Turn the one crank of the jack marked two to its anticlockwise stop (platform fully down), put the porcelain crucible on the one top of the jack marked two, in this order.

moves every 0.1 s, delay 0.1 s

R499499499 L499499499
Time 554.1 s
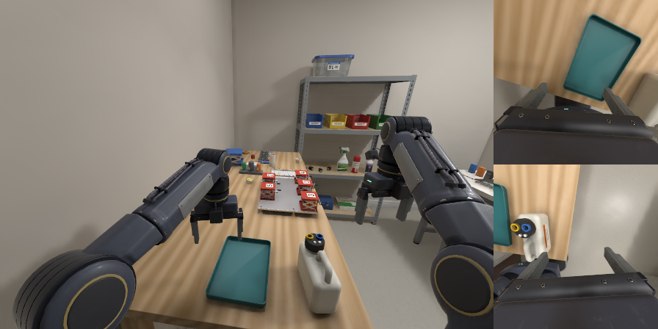C520 R589575354500600500599500511110e571549284 L481595359500600500599500510110e451554289

L499492499
L500480499
L500472499
L499471499
L499478499e515507507
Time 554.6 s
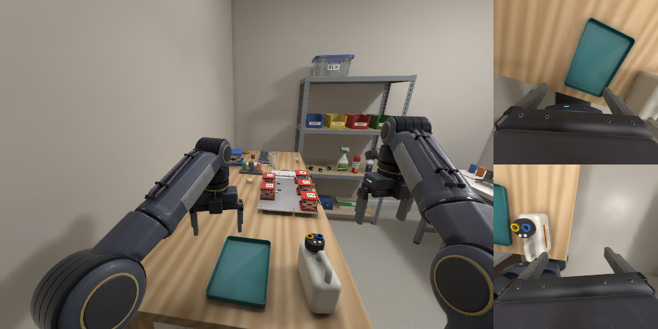C520 R589575354500600500599500511110e571549285 L481587359500600500599500510110e453555291

L499489498
hold
hold
L499500499
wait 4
L499499498
hold
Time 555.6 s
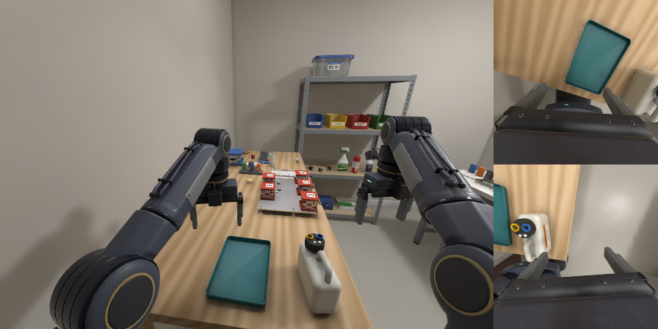C520 R589575354500600500599500511110e571549284 L481583359500600500599500510110e457557292

hold
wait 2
B498496503
B495490507
L500499498 B491483512
B488476516
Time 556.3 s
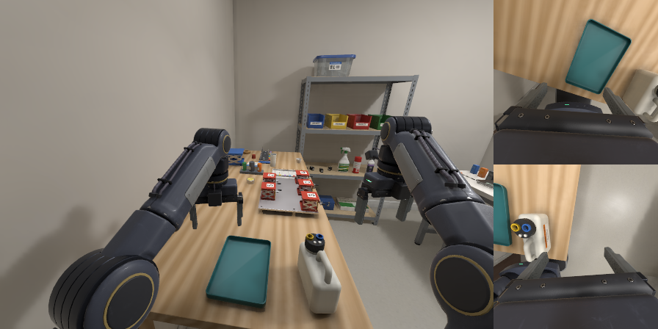C520 R589575353500600500599500511110e571549284 L481583359500600500599500510110e457557292

B486469520
B483464524
B480458528
B477452532
B476448535
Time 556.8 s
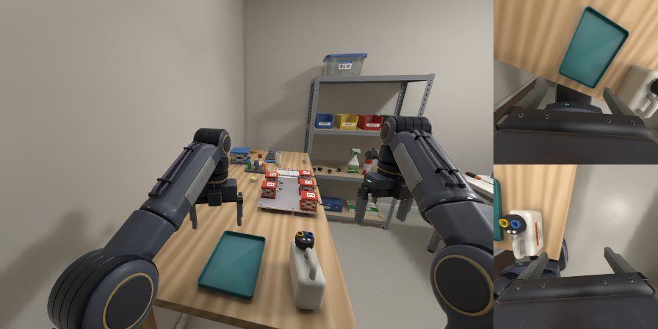C520 R589575353500600500599500511110e571549284 L481583359500600500599500510110e457556292

B474443538
B473440540
B471435543
B470435543
B469432546
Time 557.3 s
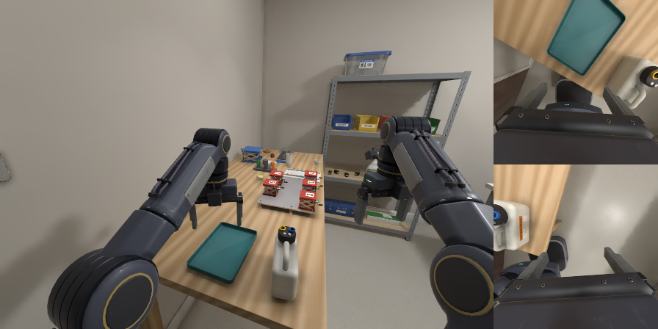C520 R589575354500600500599500511110e571549285 L481583359500600500599500510110e456556292

B469431546
B470433544
B470434544
B470434545
B471437542
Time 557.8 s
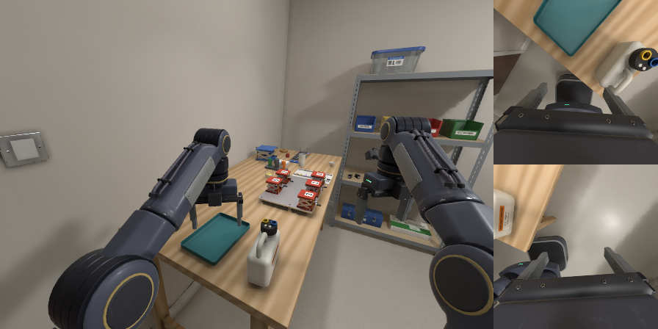C520 R589575354500600500599500511110e571549285 L481583359500600500599500510110e457557292

B472440540
B474444537
B477449534
B479455531
B481459528
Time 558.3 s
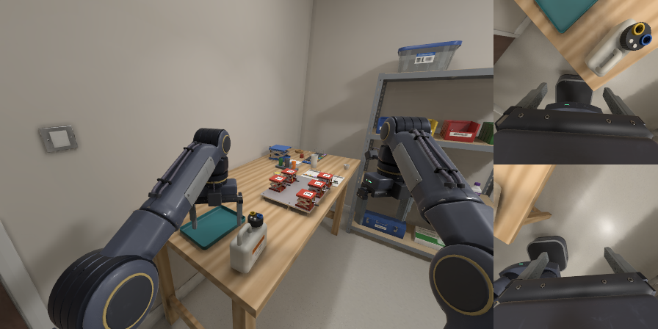C520 R588575354500600500599500511110e570549285 L481583359500600500599500510110e456557292

B483465524
B486471519
B489478514
B493485510
B496492506
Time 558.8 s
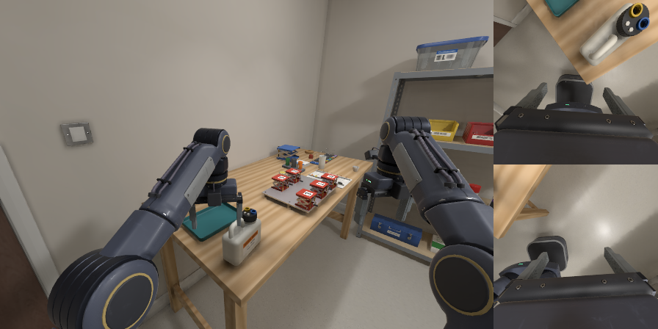C520 R588575354500600500599500511110e571549285 L481583359500600500599500510110e457556292

B499497502
B502496501
B504492503
B505487505
B507483507
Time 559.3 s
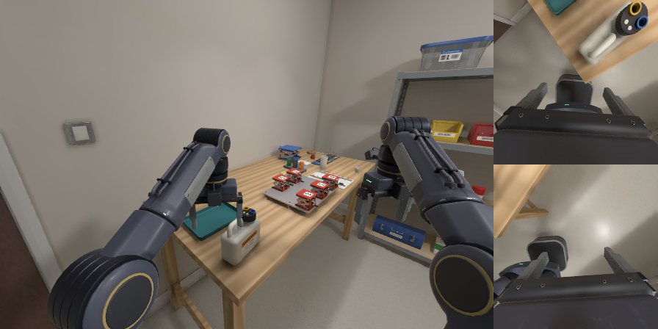C520 R589575354500600500599500511110e571549285 L481583359500600500599500510110e457557292

B509479509
B511474511
B513470512
B514466514
B516463515
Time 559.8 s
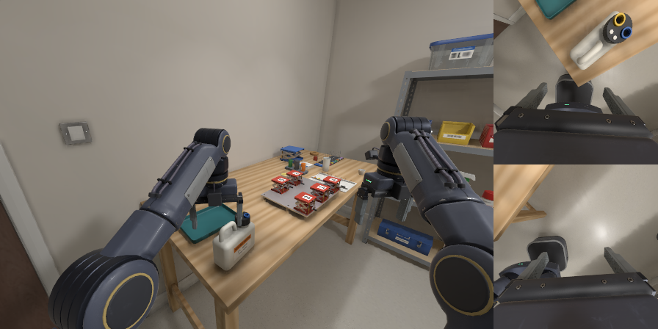C520 R589575354500600500599500511110e572549286 L481583359500600500599500510110e458557293

B517458517
B519454518
B521451520
B522449521
B524445523
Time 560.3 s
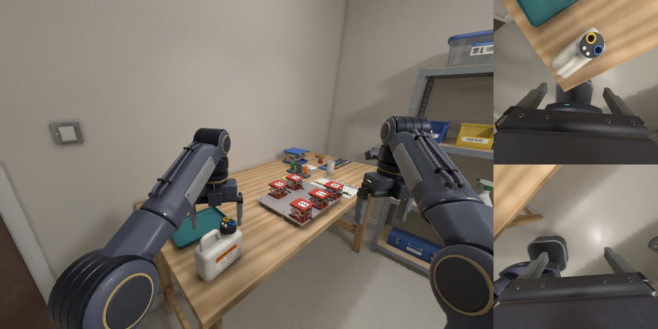C520 R589575354500600500599500511110e570549285 L481583359500600500599500510110e456557292

B525443523
B526440524
B527437526
B528434527
B528434527
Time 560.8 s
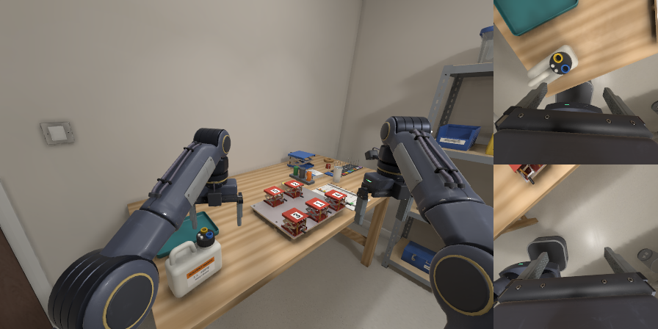C520 R589575354500600500599500511110e571549285 L481583359500600500599500510110e457556292

B530432528
B530432528
B531429529
B530431528
B531428530
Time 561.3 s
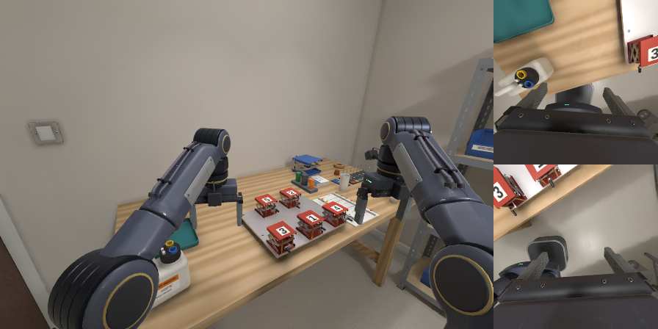C520 R588576354500600500599500511110e570549284 L481583359500600500599500510110e456557292

B531428530
B532428529
B531429528
B530430529
B530431529
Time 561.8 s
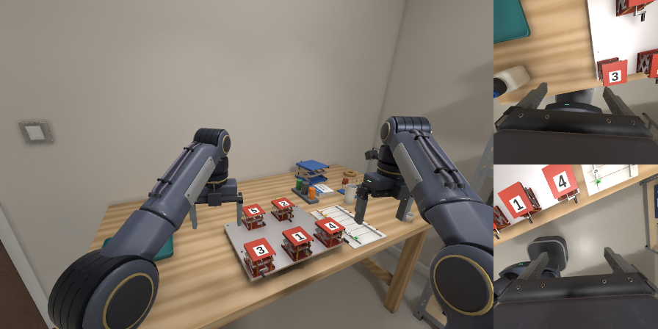C520 R589575354500600500599500511110e571549284 L481583359500600500599500510110e456556292

B531431528
B530432527
B528435526
B527438526
B526439526
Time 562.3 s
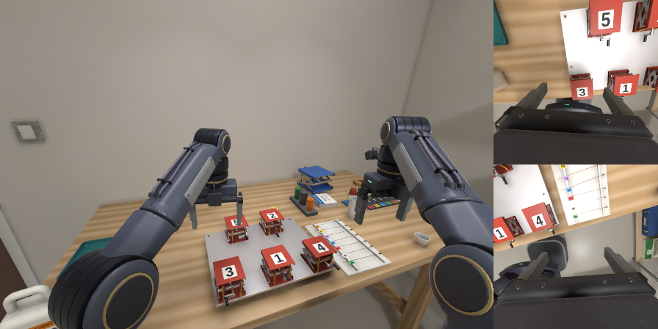C520 R588576354500600500599500511110e570549284 L481583359500600500599500510110e456556292

B525441525
B524444523
B523446522
B521450520
B520452519
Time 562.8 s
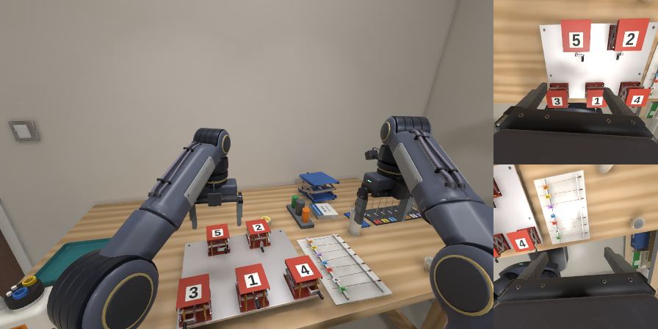C520 R588575354500600500599500511110e570549284 L481583359500600500599500510110e456556292

B518458517
B517461516
B515465514
B514468513
B512472511
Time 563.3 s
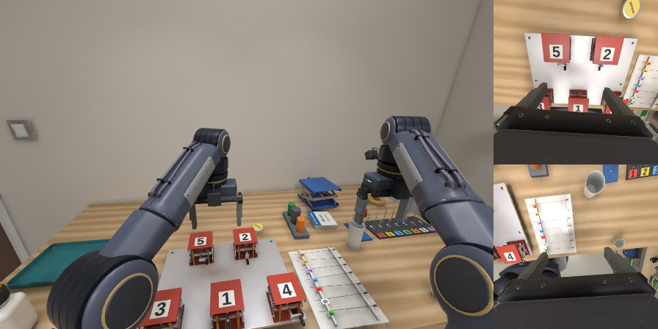C520 R588575354500600500599500511110e571549284 L481583359500600500599500510110e456556292

B509477510
B507481508
B506485506
B505490504
B502495502
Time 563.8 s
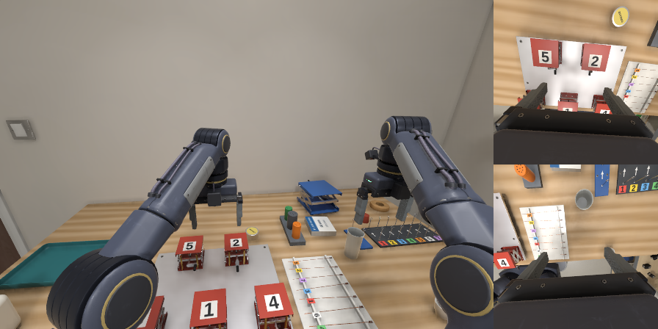C520 R588575353500600500599500511110e571549284 L481583359500600500599500510110e456556292

hold
hold
hold
hold
L510511495500500500460
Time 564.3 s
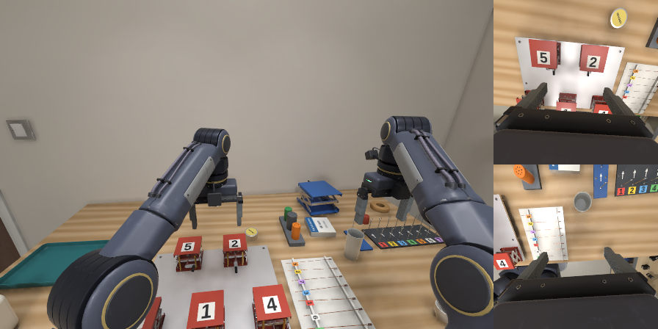C520 R589575354500600500599500511110e571549284 L481583359500600500599500510110e456556292

L521522491
L527531489
L525534491
L517531494
L510524496
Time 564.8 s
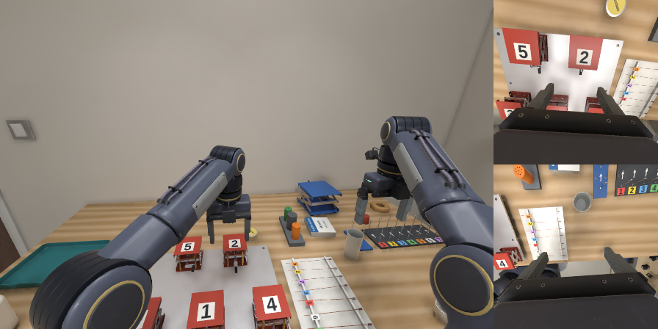C520 R589575354500600500599500511110e571549285 L491595356499600500599501510077e457553287

L503512497
hold
hold
hold
L499507500500500500460
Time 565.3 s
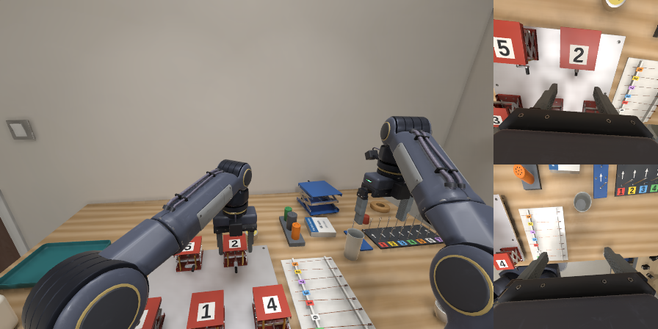C520 R589575354500600500599500511110e571549285 L493601355500600500599500510070e456552286

L499517501
L499526502
L499530502
L499533501
L499532500
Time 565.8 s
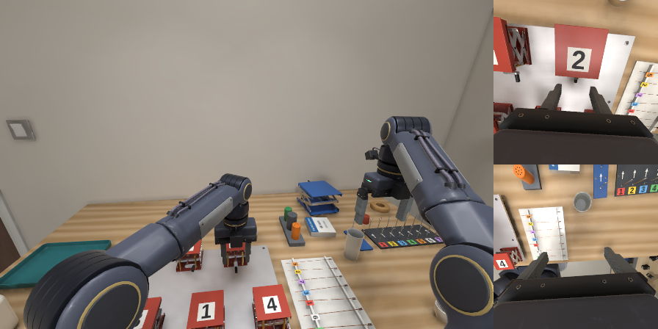C520 R589575354500600500599500511110e571549285 L493611356500600499599500510054e456553287

L499527500
L499519499
L499509499
hold
hold
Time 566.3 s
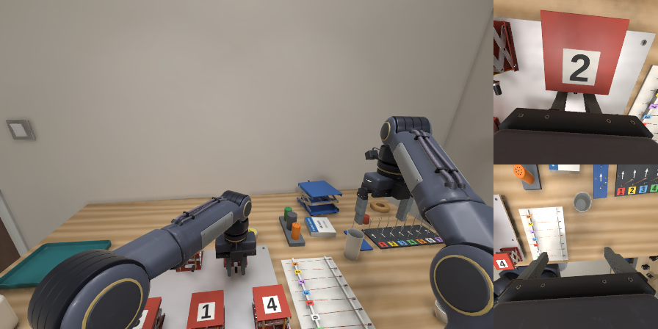C520 R589575354500600500599500511110e571549285 L493623356500600500599500510030e456554288

L499499499501500499479
hold
L499499499500500500500
L500499499
hold
hold
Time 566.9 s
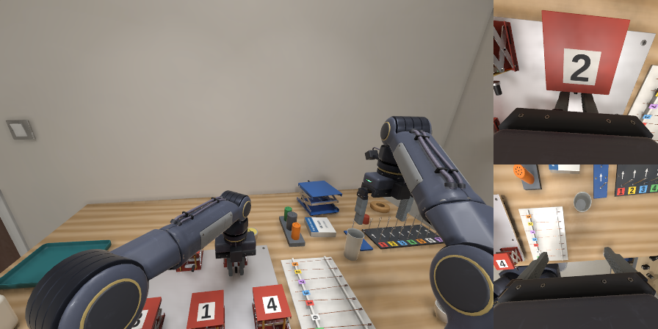C520 R589575354500600500599500511110e571549284 L493623356500600500599500510014e455554288

hold
hold
L505498500
L510497500
L512495500
L510494500
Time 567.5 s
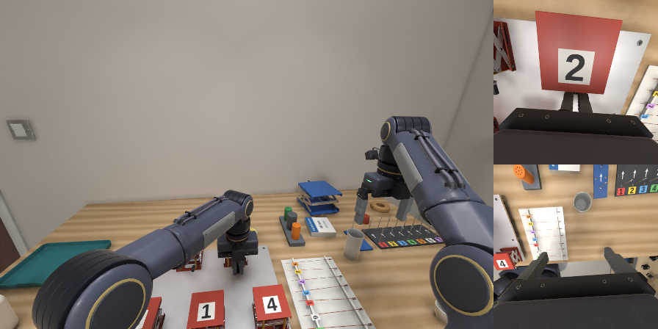C520 R589575354500600500599500511110e571549284 L495623356500600500599500511008e457554289

L508492500
L505491500
L502489499
L499488499
L495488498
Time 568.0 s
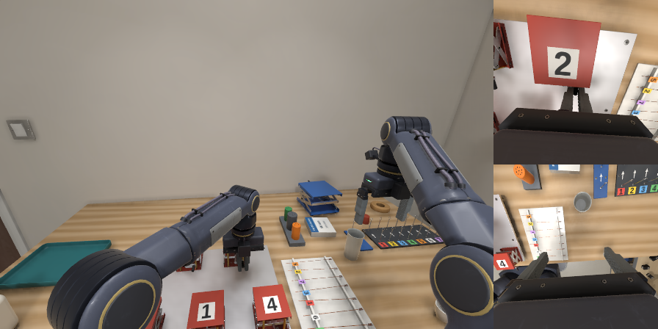C520 R589575354500600500599500511110e571549284 L498619356499600500599501511009e459555289

L492489498
L487491498
L484495498
L482499497
L481502497
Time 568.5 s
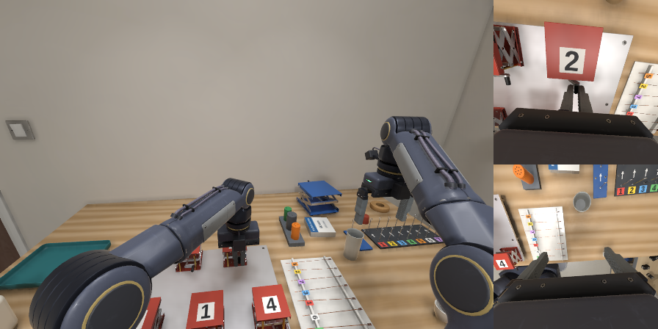C520 R588575354500600500599500511110e570549285 L495614356501600500599499510009e456553287

L484504498
L488506498
L491508499
L494509499
L497509499
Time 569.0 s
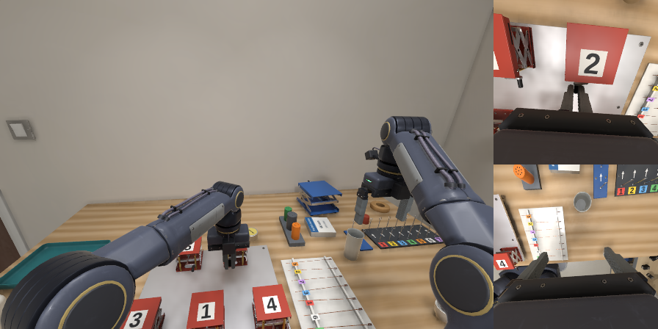C520 R589575354500600500599500511110e571549285 L488617355500600500599500510008e452552286

L500511499
L504511500
L507510500
L511508500
L514505500
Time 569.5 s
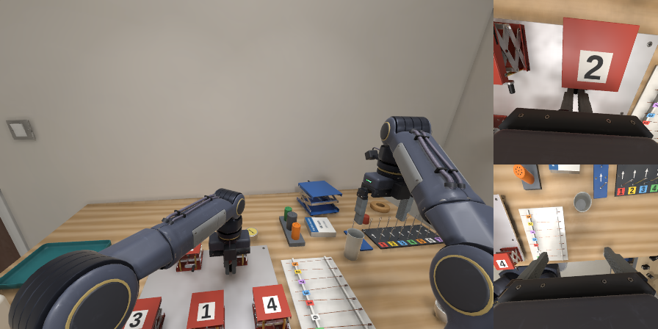C520 R589575354500600500599500511110e571549285 L490622356500600500599500511008e453553287

L516501501
L517497501
L514494500
L511493500
L508491500
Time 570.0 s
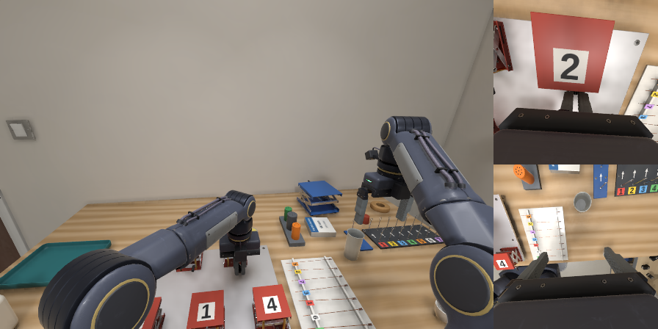C520 R589575354500600500599500511110e571549284 L496623356500600500599500511008e457555289

L505490499
L502489499
L499489499
L495488498
L492488498
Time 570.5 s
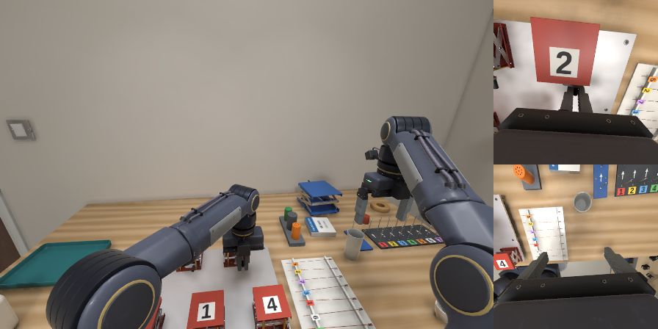C520 R589575354500600500599500511110e571549284 L498619356499600500599501511009e459555289

L488491498
L485494498
L484498498
L484501498
L490501498
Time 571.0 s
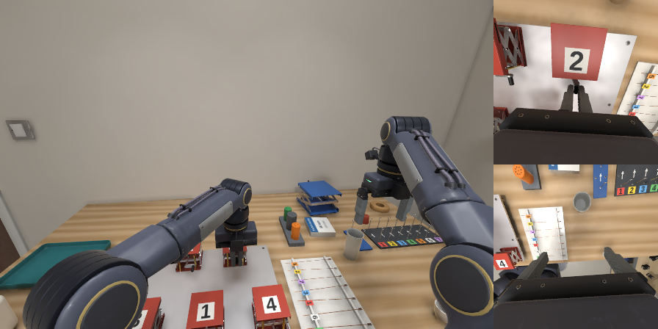C520 R588575354500600500599500511110e571549285 L494614356501600500599499510009e455553287

hold
hold
R503502494502505499460 L495501499500499502540
R509506489503510499500 L497501499
R515510484504512499500 L499500499
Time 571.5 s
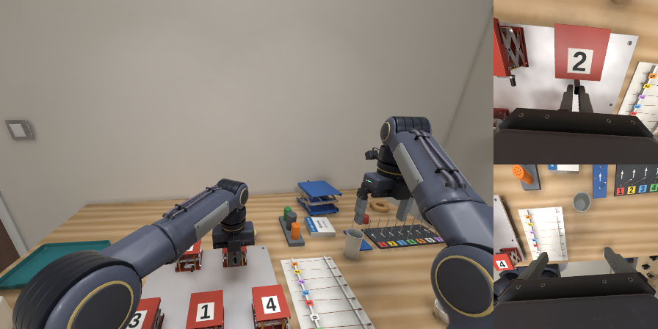C520 R589576353500600501600500508110e571549283 L493615356501600500599499510010e454552286

R519513482504512499500 L501496500500500501540
R521514480504513499500 L503484500500500500540
R521514481503513499500 L501473499500500500540
R520514480503512498500 L497461497500500500540
R520514481503512498500 L491455495500500500539
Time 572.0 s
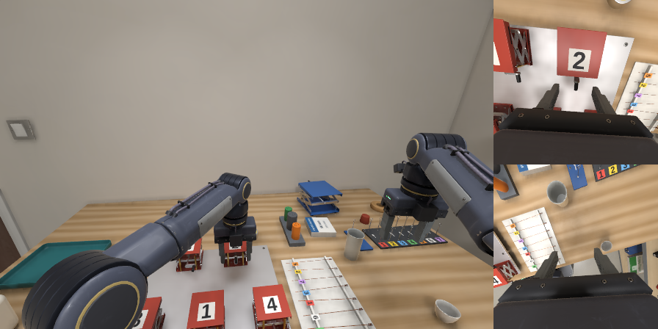C520 R599583344503600507599498485070e575545268 L493609356500600500599500511071e456553287

R520513480504512498500 L478460490
R520514480504512499500 L465471485
R519514480504512499500 L456481482
R520515481503513499500 L452486480
R520516483503512498500 L452490480
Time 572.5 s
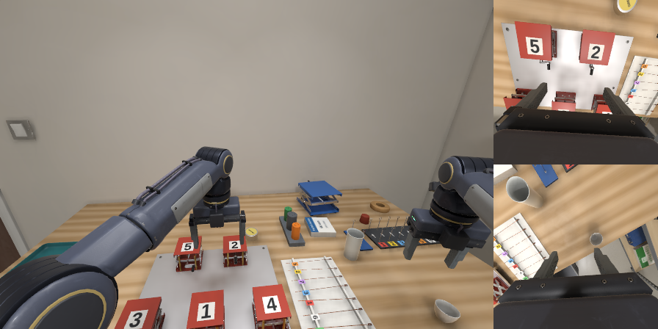C520 R609590335507599511594497466070e576544255 L483592352500600500599500511110e448549280

R519518485504512498500 L452490480
R518522487504512498500 L452489479
R516524490504512499500 L453489479
R514527494503512499500 L452490479
R511527497503512499500 L454491480
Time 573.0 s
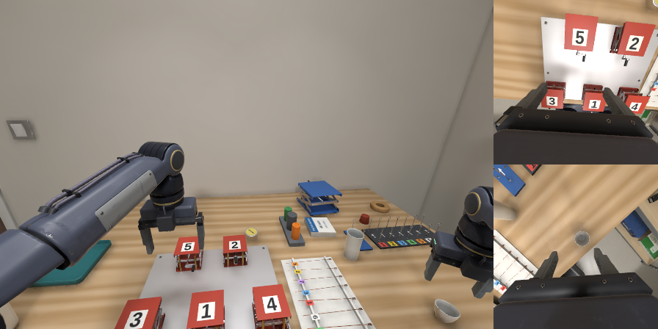C520 R620602328513598516583498444070e577544249 L455586341500600501599500511110e434544267

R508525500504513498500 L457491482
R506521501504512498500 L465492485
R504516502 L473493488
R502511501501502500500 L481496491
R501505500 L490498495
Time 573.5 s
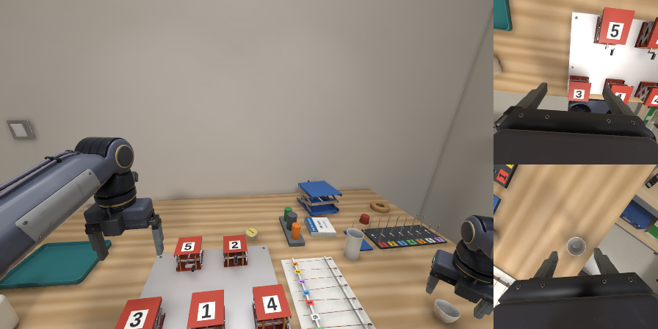C520 R624615328518597518570500429070e576544250 L435582333500600500599500511110e427543257

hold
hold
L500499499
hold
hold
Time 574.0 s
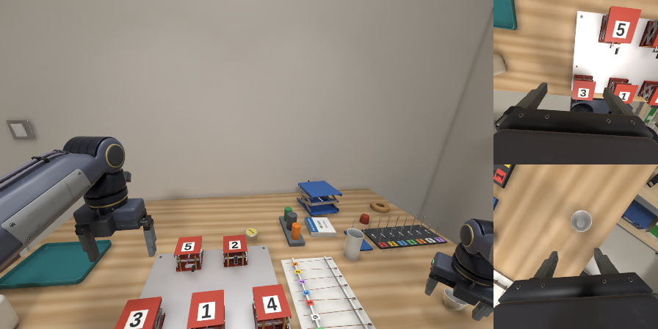C520 R625616328518597518570500428070e576544250 L433582332500600500599500511110e426543256

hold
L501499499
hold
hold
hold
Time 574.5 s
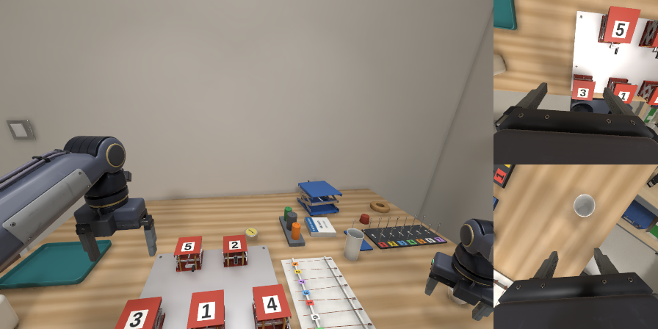C520 R625616328518597518570500428070e576544250 L433581332500600500599500511110e426543257

R508498503500500500496
R518497509
R528497514
R533498517500500500496
R535502518
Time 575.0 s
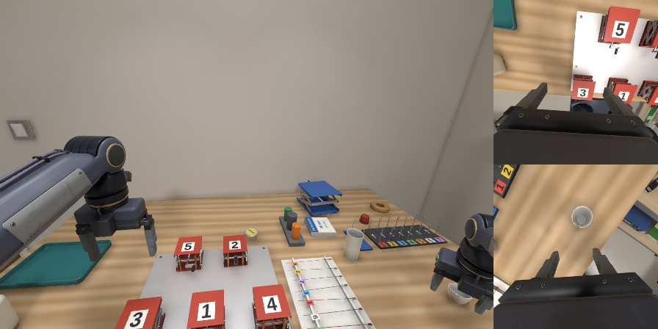C520 R631615332518597518570500429066e577545258 L433581332500600500599500511110e426543257

R532508517500500499496
R523516512
R513521508
R506521505
R503518503
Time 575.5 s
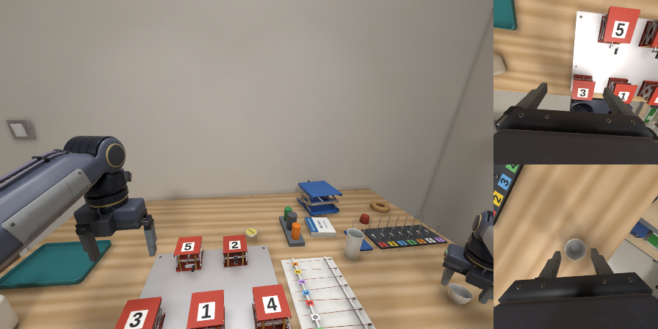C520 R646622339518597518570500428058e580549275 L433581332500600500599500511110e426543256

R501510501
R500503500
hold
R500499499501500500496
hold
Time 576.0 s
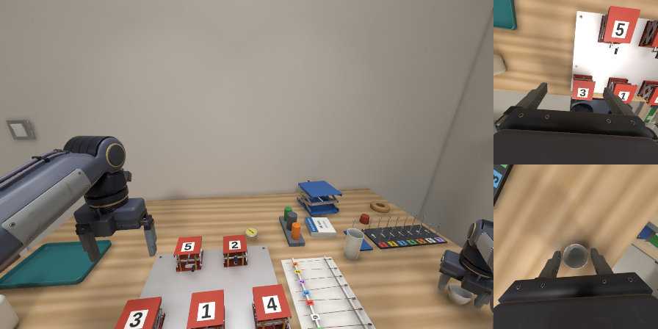C520 R647627340519597518570500428058e581550277 L433581332500600500599500511110e426543256

R500499499500500500500
hold
hold
hold
R499498499500500500496
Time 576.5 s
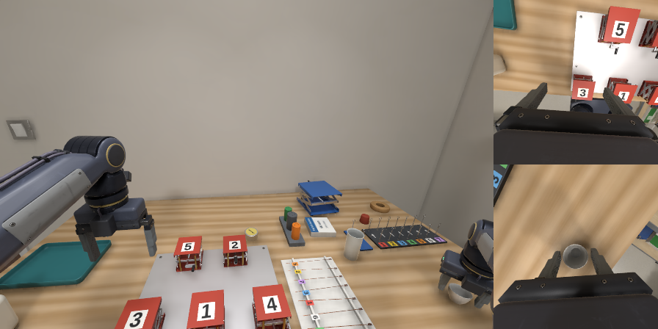C520 R647627340518597518570500429054e581550277 L433581332500600500599500511110e426543256

hold
R499499499500500500496
hold
R500499499500500500496
R500499499
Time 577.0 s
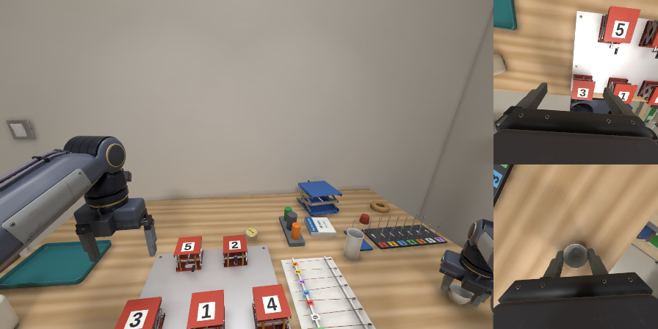C520 R646627340518597518570500429046e581550277 L433581332500600500599500511110e426543256

R500499499500500500496
hold
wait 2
R499486499
R499472499
R499458499
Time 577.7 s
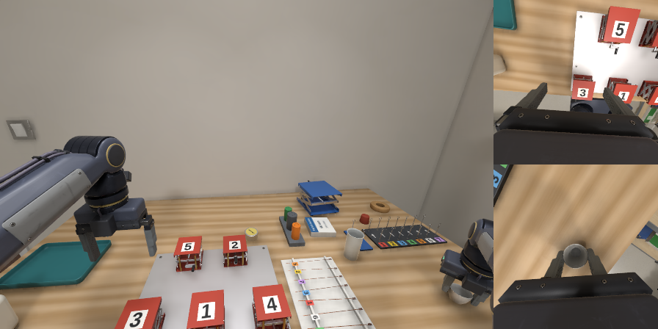C520 R647625340518597518570500429044e581550277 L433581332500600500599500511110e426543256

R500454500
R500454500
R499462499
R499478499
R500492499
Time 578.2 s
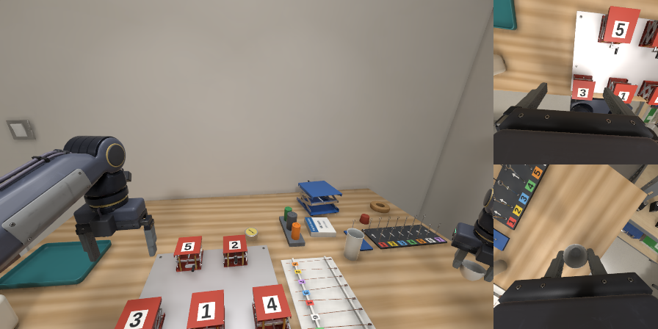C520 R647604340518597518570500429044e580549275 L433581332500600500599500511110e426543256

hold
hold
R489491501501495500500
R476483504501490500500
R462483507500489500500
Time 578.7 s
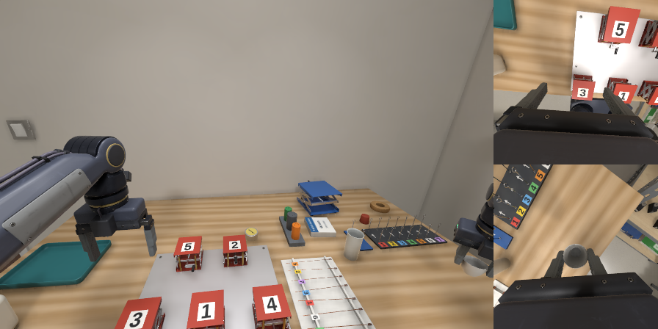C520 R645601341518597519572500430044e579549274 L433581332500600500599500511110e426543256

R452487509499488500500
R446493510500488500500
R444497510500488500500
R444499511500488500500
R445499511500488500500
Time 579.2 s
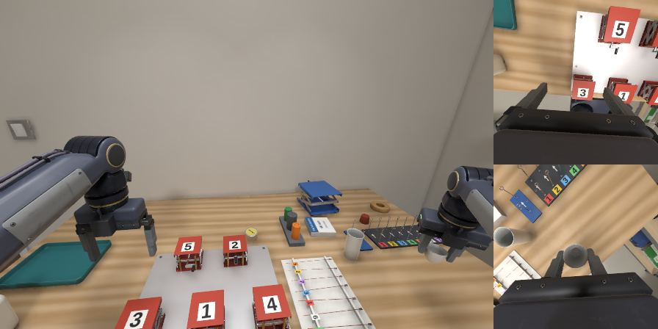C520 R621595346514597522585500447044e576545264 L433581332500600500599500511110e426543256

R445499510500488501500
R446499510500488501500
R446499510500488501500
R445499510500487500500
R445499510500488500500
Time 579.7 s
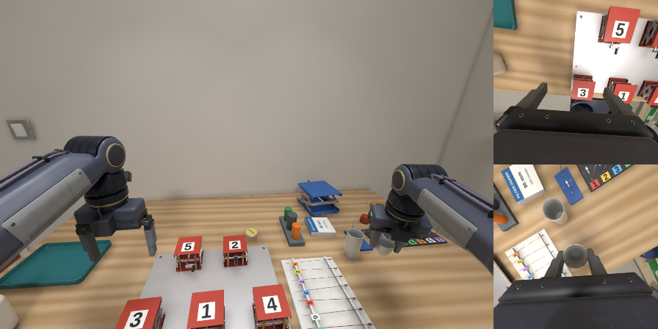C520 R592595352509597524594500467044e576544261 L433581332500600500599500511110e426543256

R445499510500488500500
R446500510500488500500
R444500510500488501500
R444499510500488501500
R446499510501488500500
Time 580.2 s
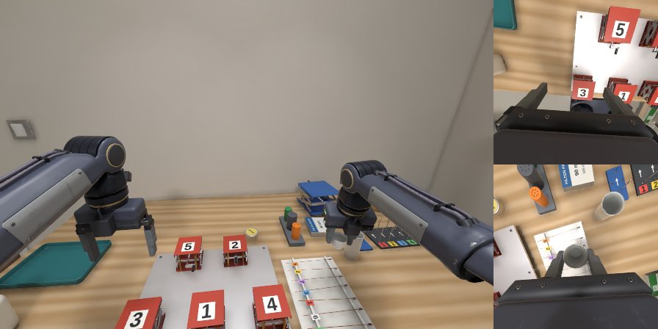C520 R563596358503597525599500489044e573544266 L433581332500600500599500511110e426543256

R445499510501487500500
R446499510500488501500
R446499510500488501500
R445499510500488500500
R446499510500488500500
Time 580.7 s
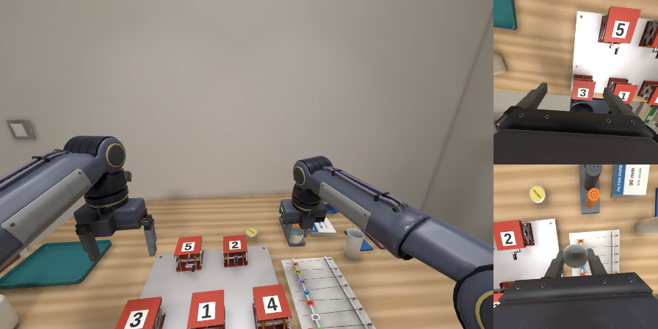C520 R537595364498597525600500509044e565545277 L433581332500600500599500511110e426543256

R445500510500488500500
R445500510501488501500
R445500509501488501500
R451501508501488500500
R459504507500489500500
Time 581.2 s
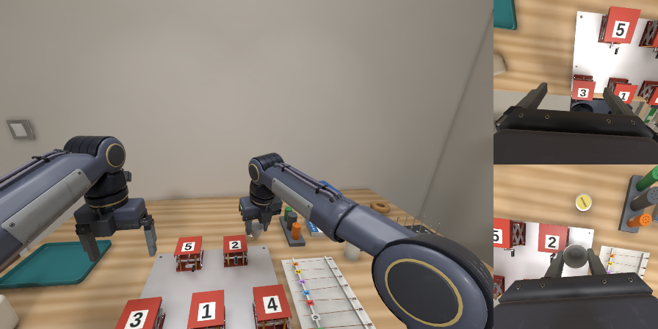C520 R506595370492597524595500532044e552548290 L433581332500600500599500511110e426543256

R471511505500492501500
R482517503
R491518501
R496515500
R500510499
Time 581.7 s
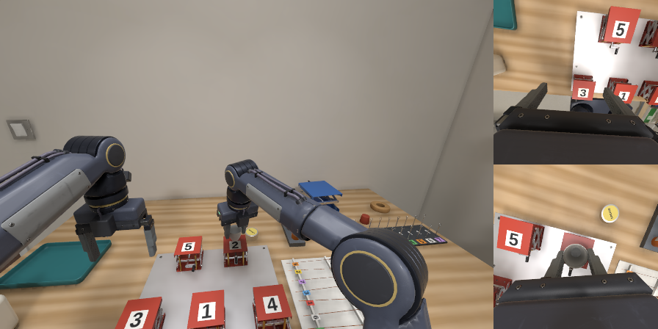C520 R491602373489597523590500543044e545552296 L433581332500600500599500511110e426543256

R501506499
hold
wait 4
R501499499
hold
hold
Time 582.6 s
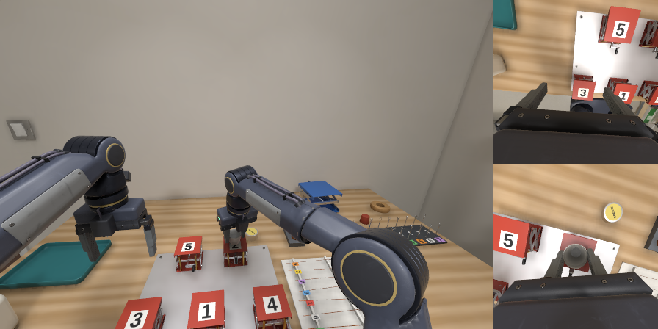C520 R491605373489597523590500543044e545552296 L433581332500600500599500511110e426543256

R501499499500500500522
hold
hold
hold
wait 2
R501493497500500500540
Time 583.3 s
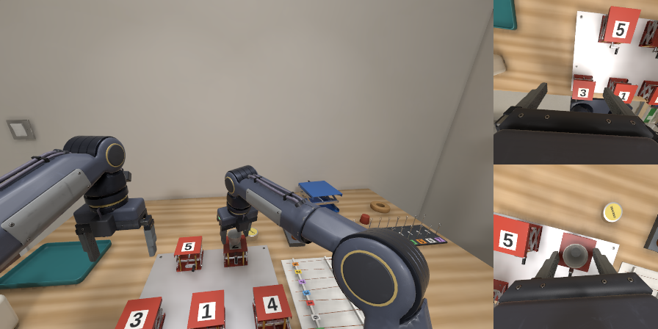C520 R492605373489597523590500543066e545552296 L433581332500600500599500511110e426543256

R503480494500500500540
R505466489501500500530
R508457483
R512456474
R516461466
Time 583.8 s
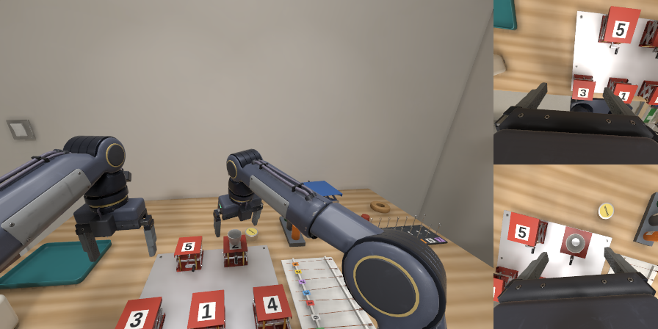C520 R494590367489596524590500543110e546549292 L433581332500600500599500511110e426543256

R517470464
R516477467
R511485478
R505493490
hold
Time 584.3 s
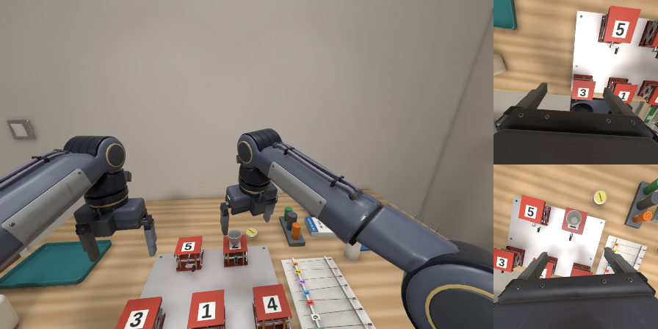C520 R501578353489596524590500543110e555544281 L433581332500600500599500511110e426543256

hold
hold
hold
hold
hold
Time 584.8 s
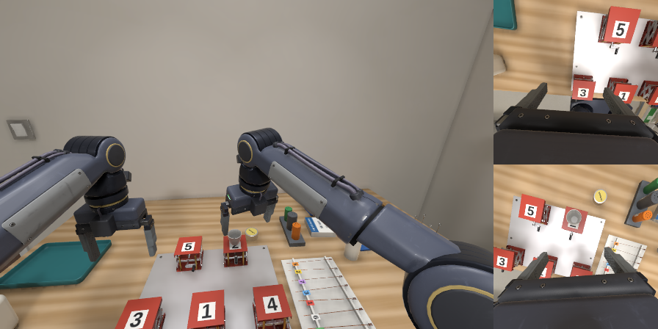C520 R501578352489596524590500543110e555544280 L433581332500600500599500511110e426543256

hold
hold
hold
hold
hold
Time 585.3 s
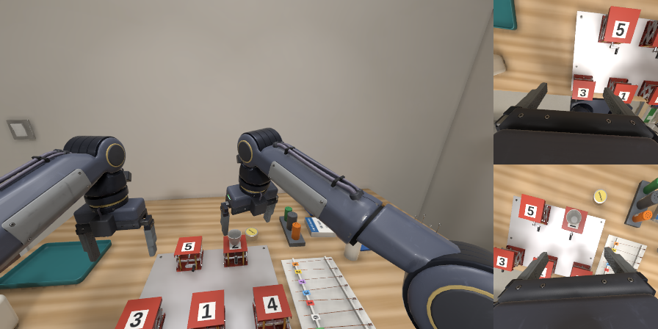C520 R501578352489596524590500543110e555544280 L433581332500600500599500511110e426543256

done
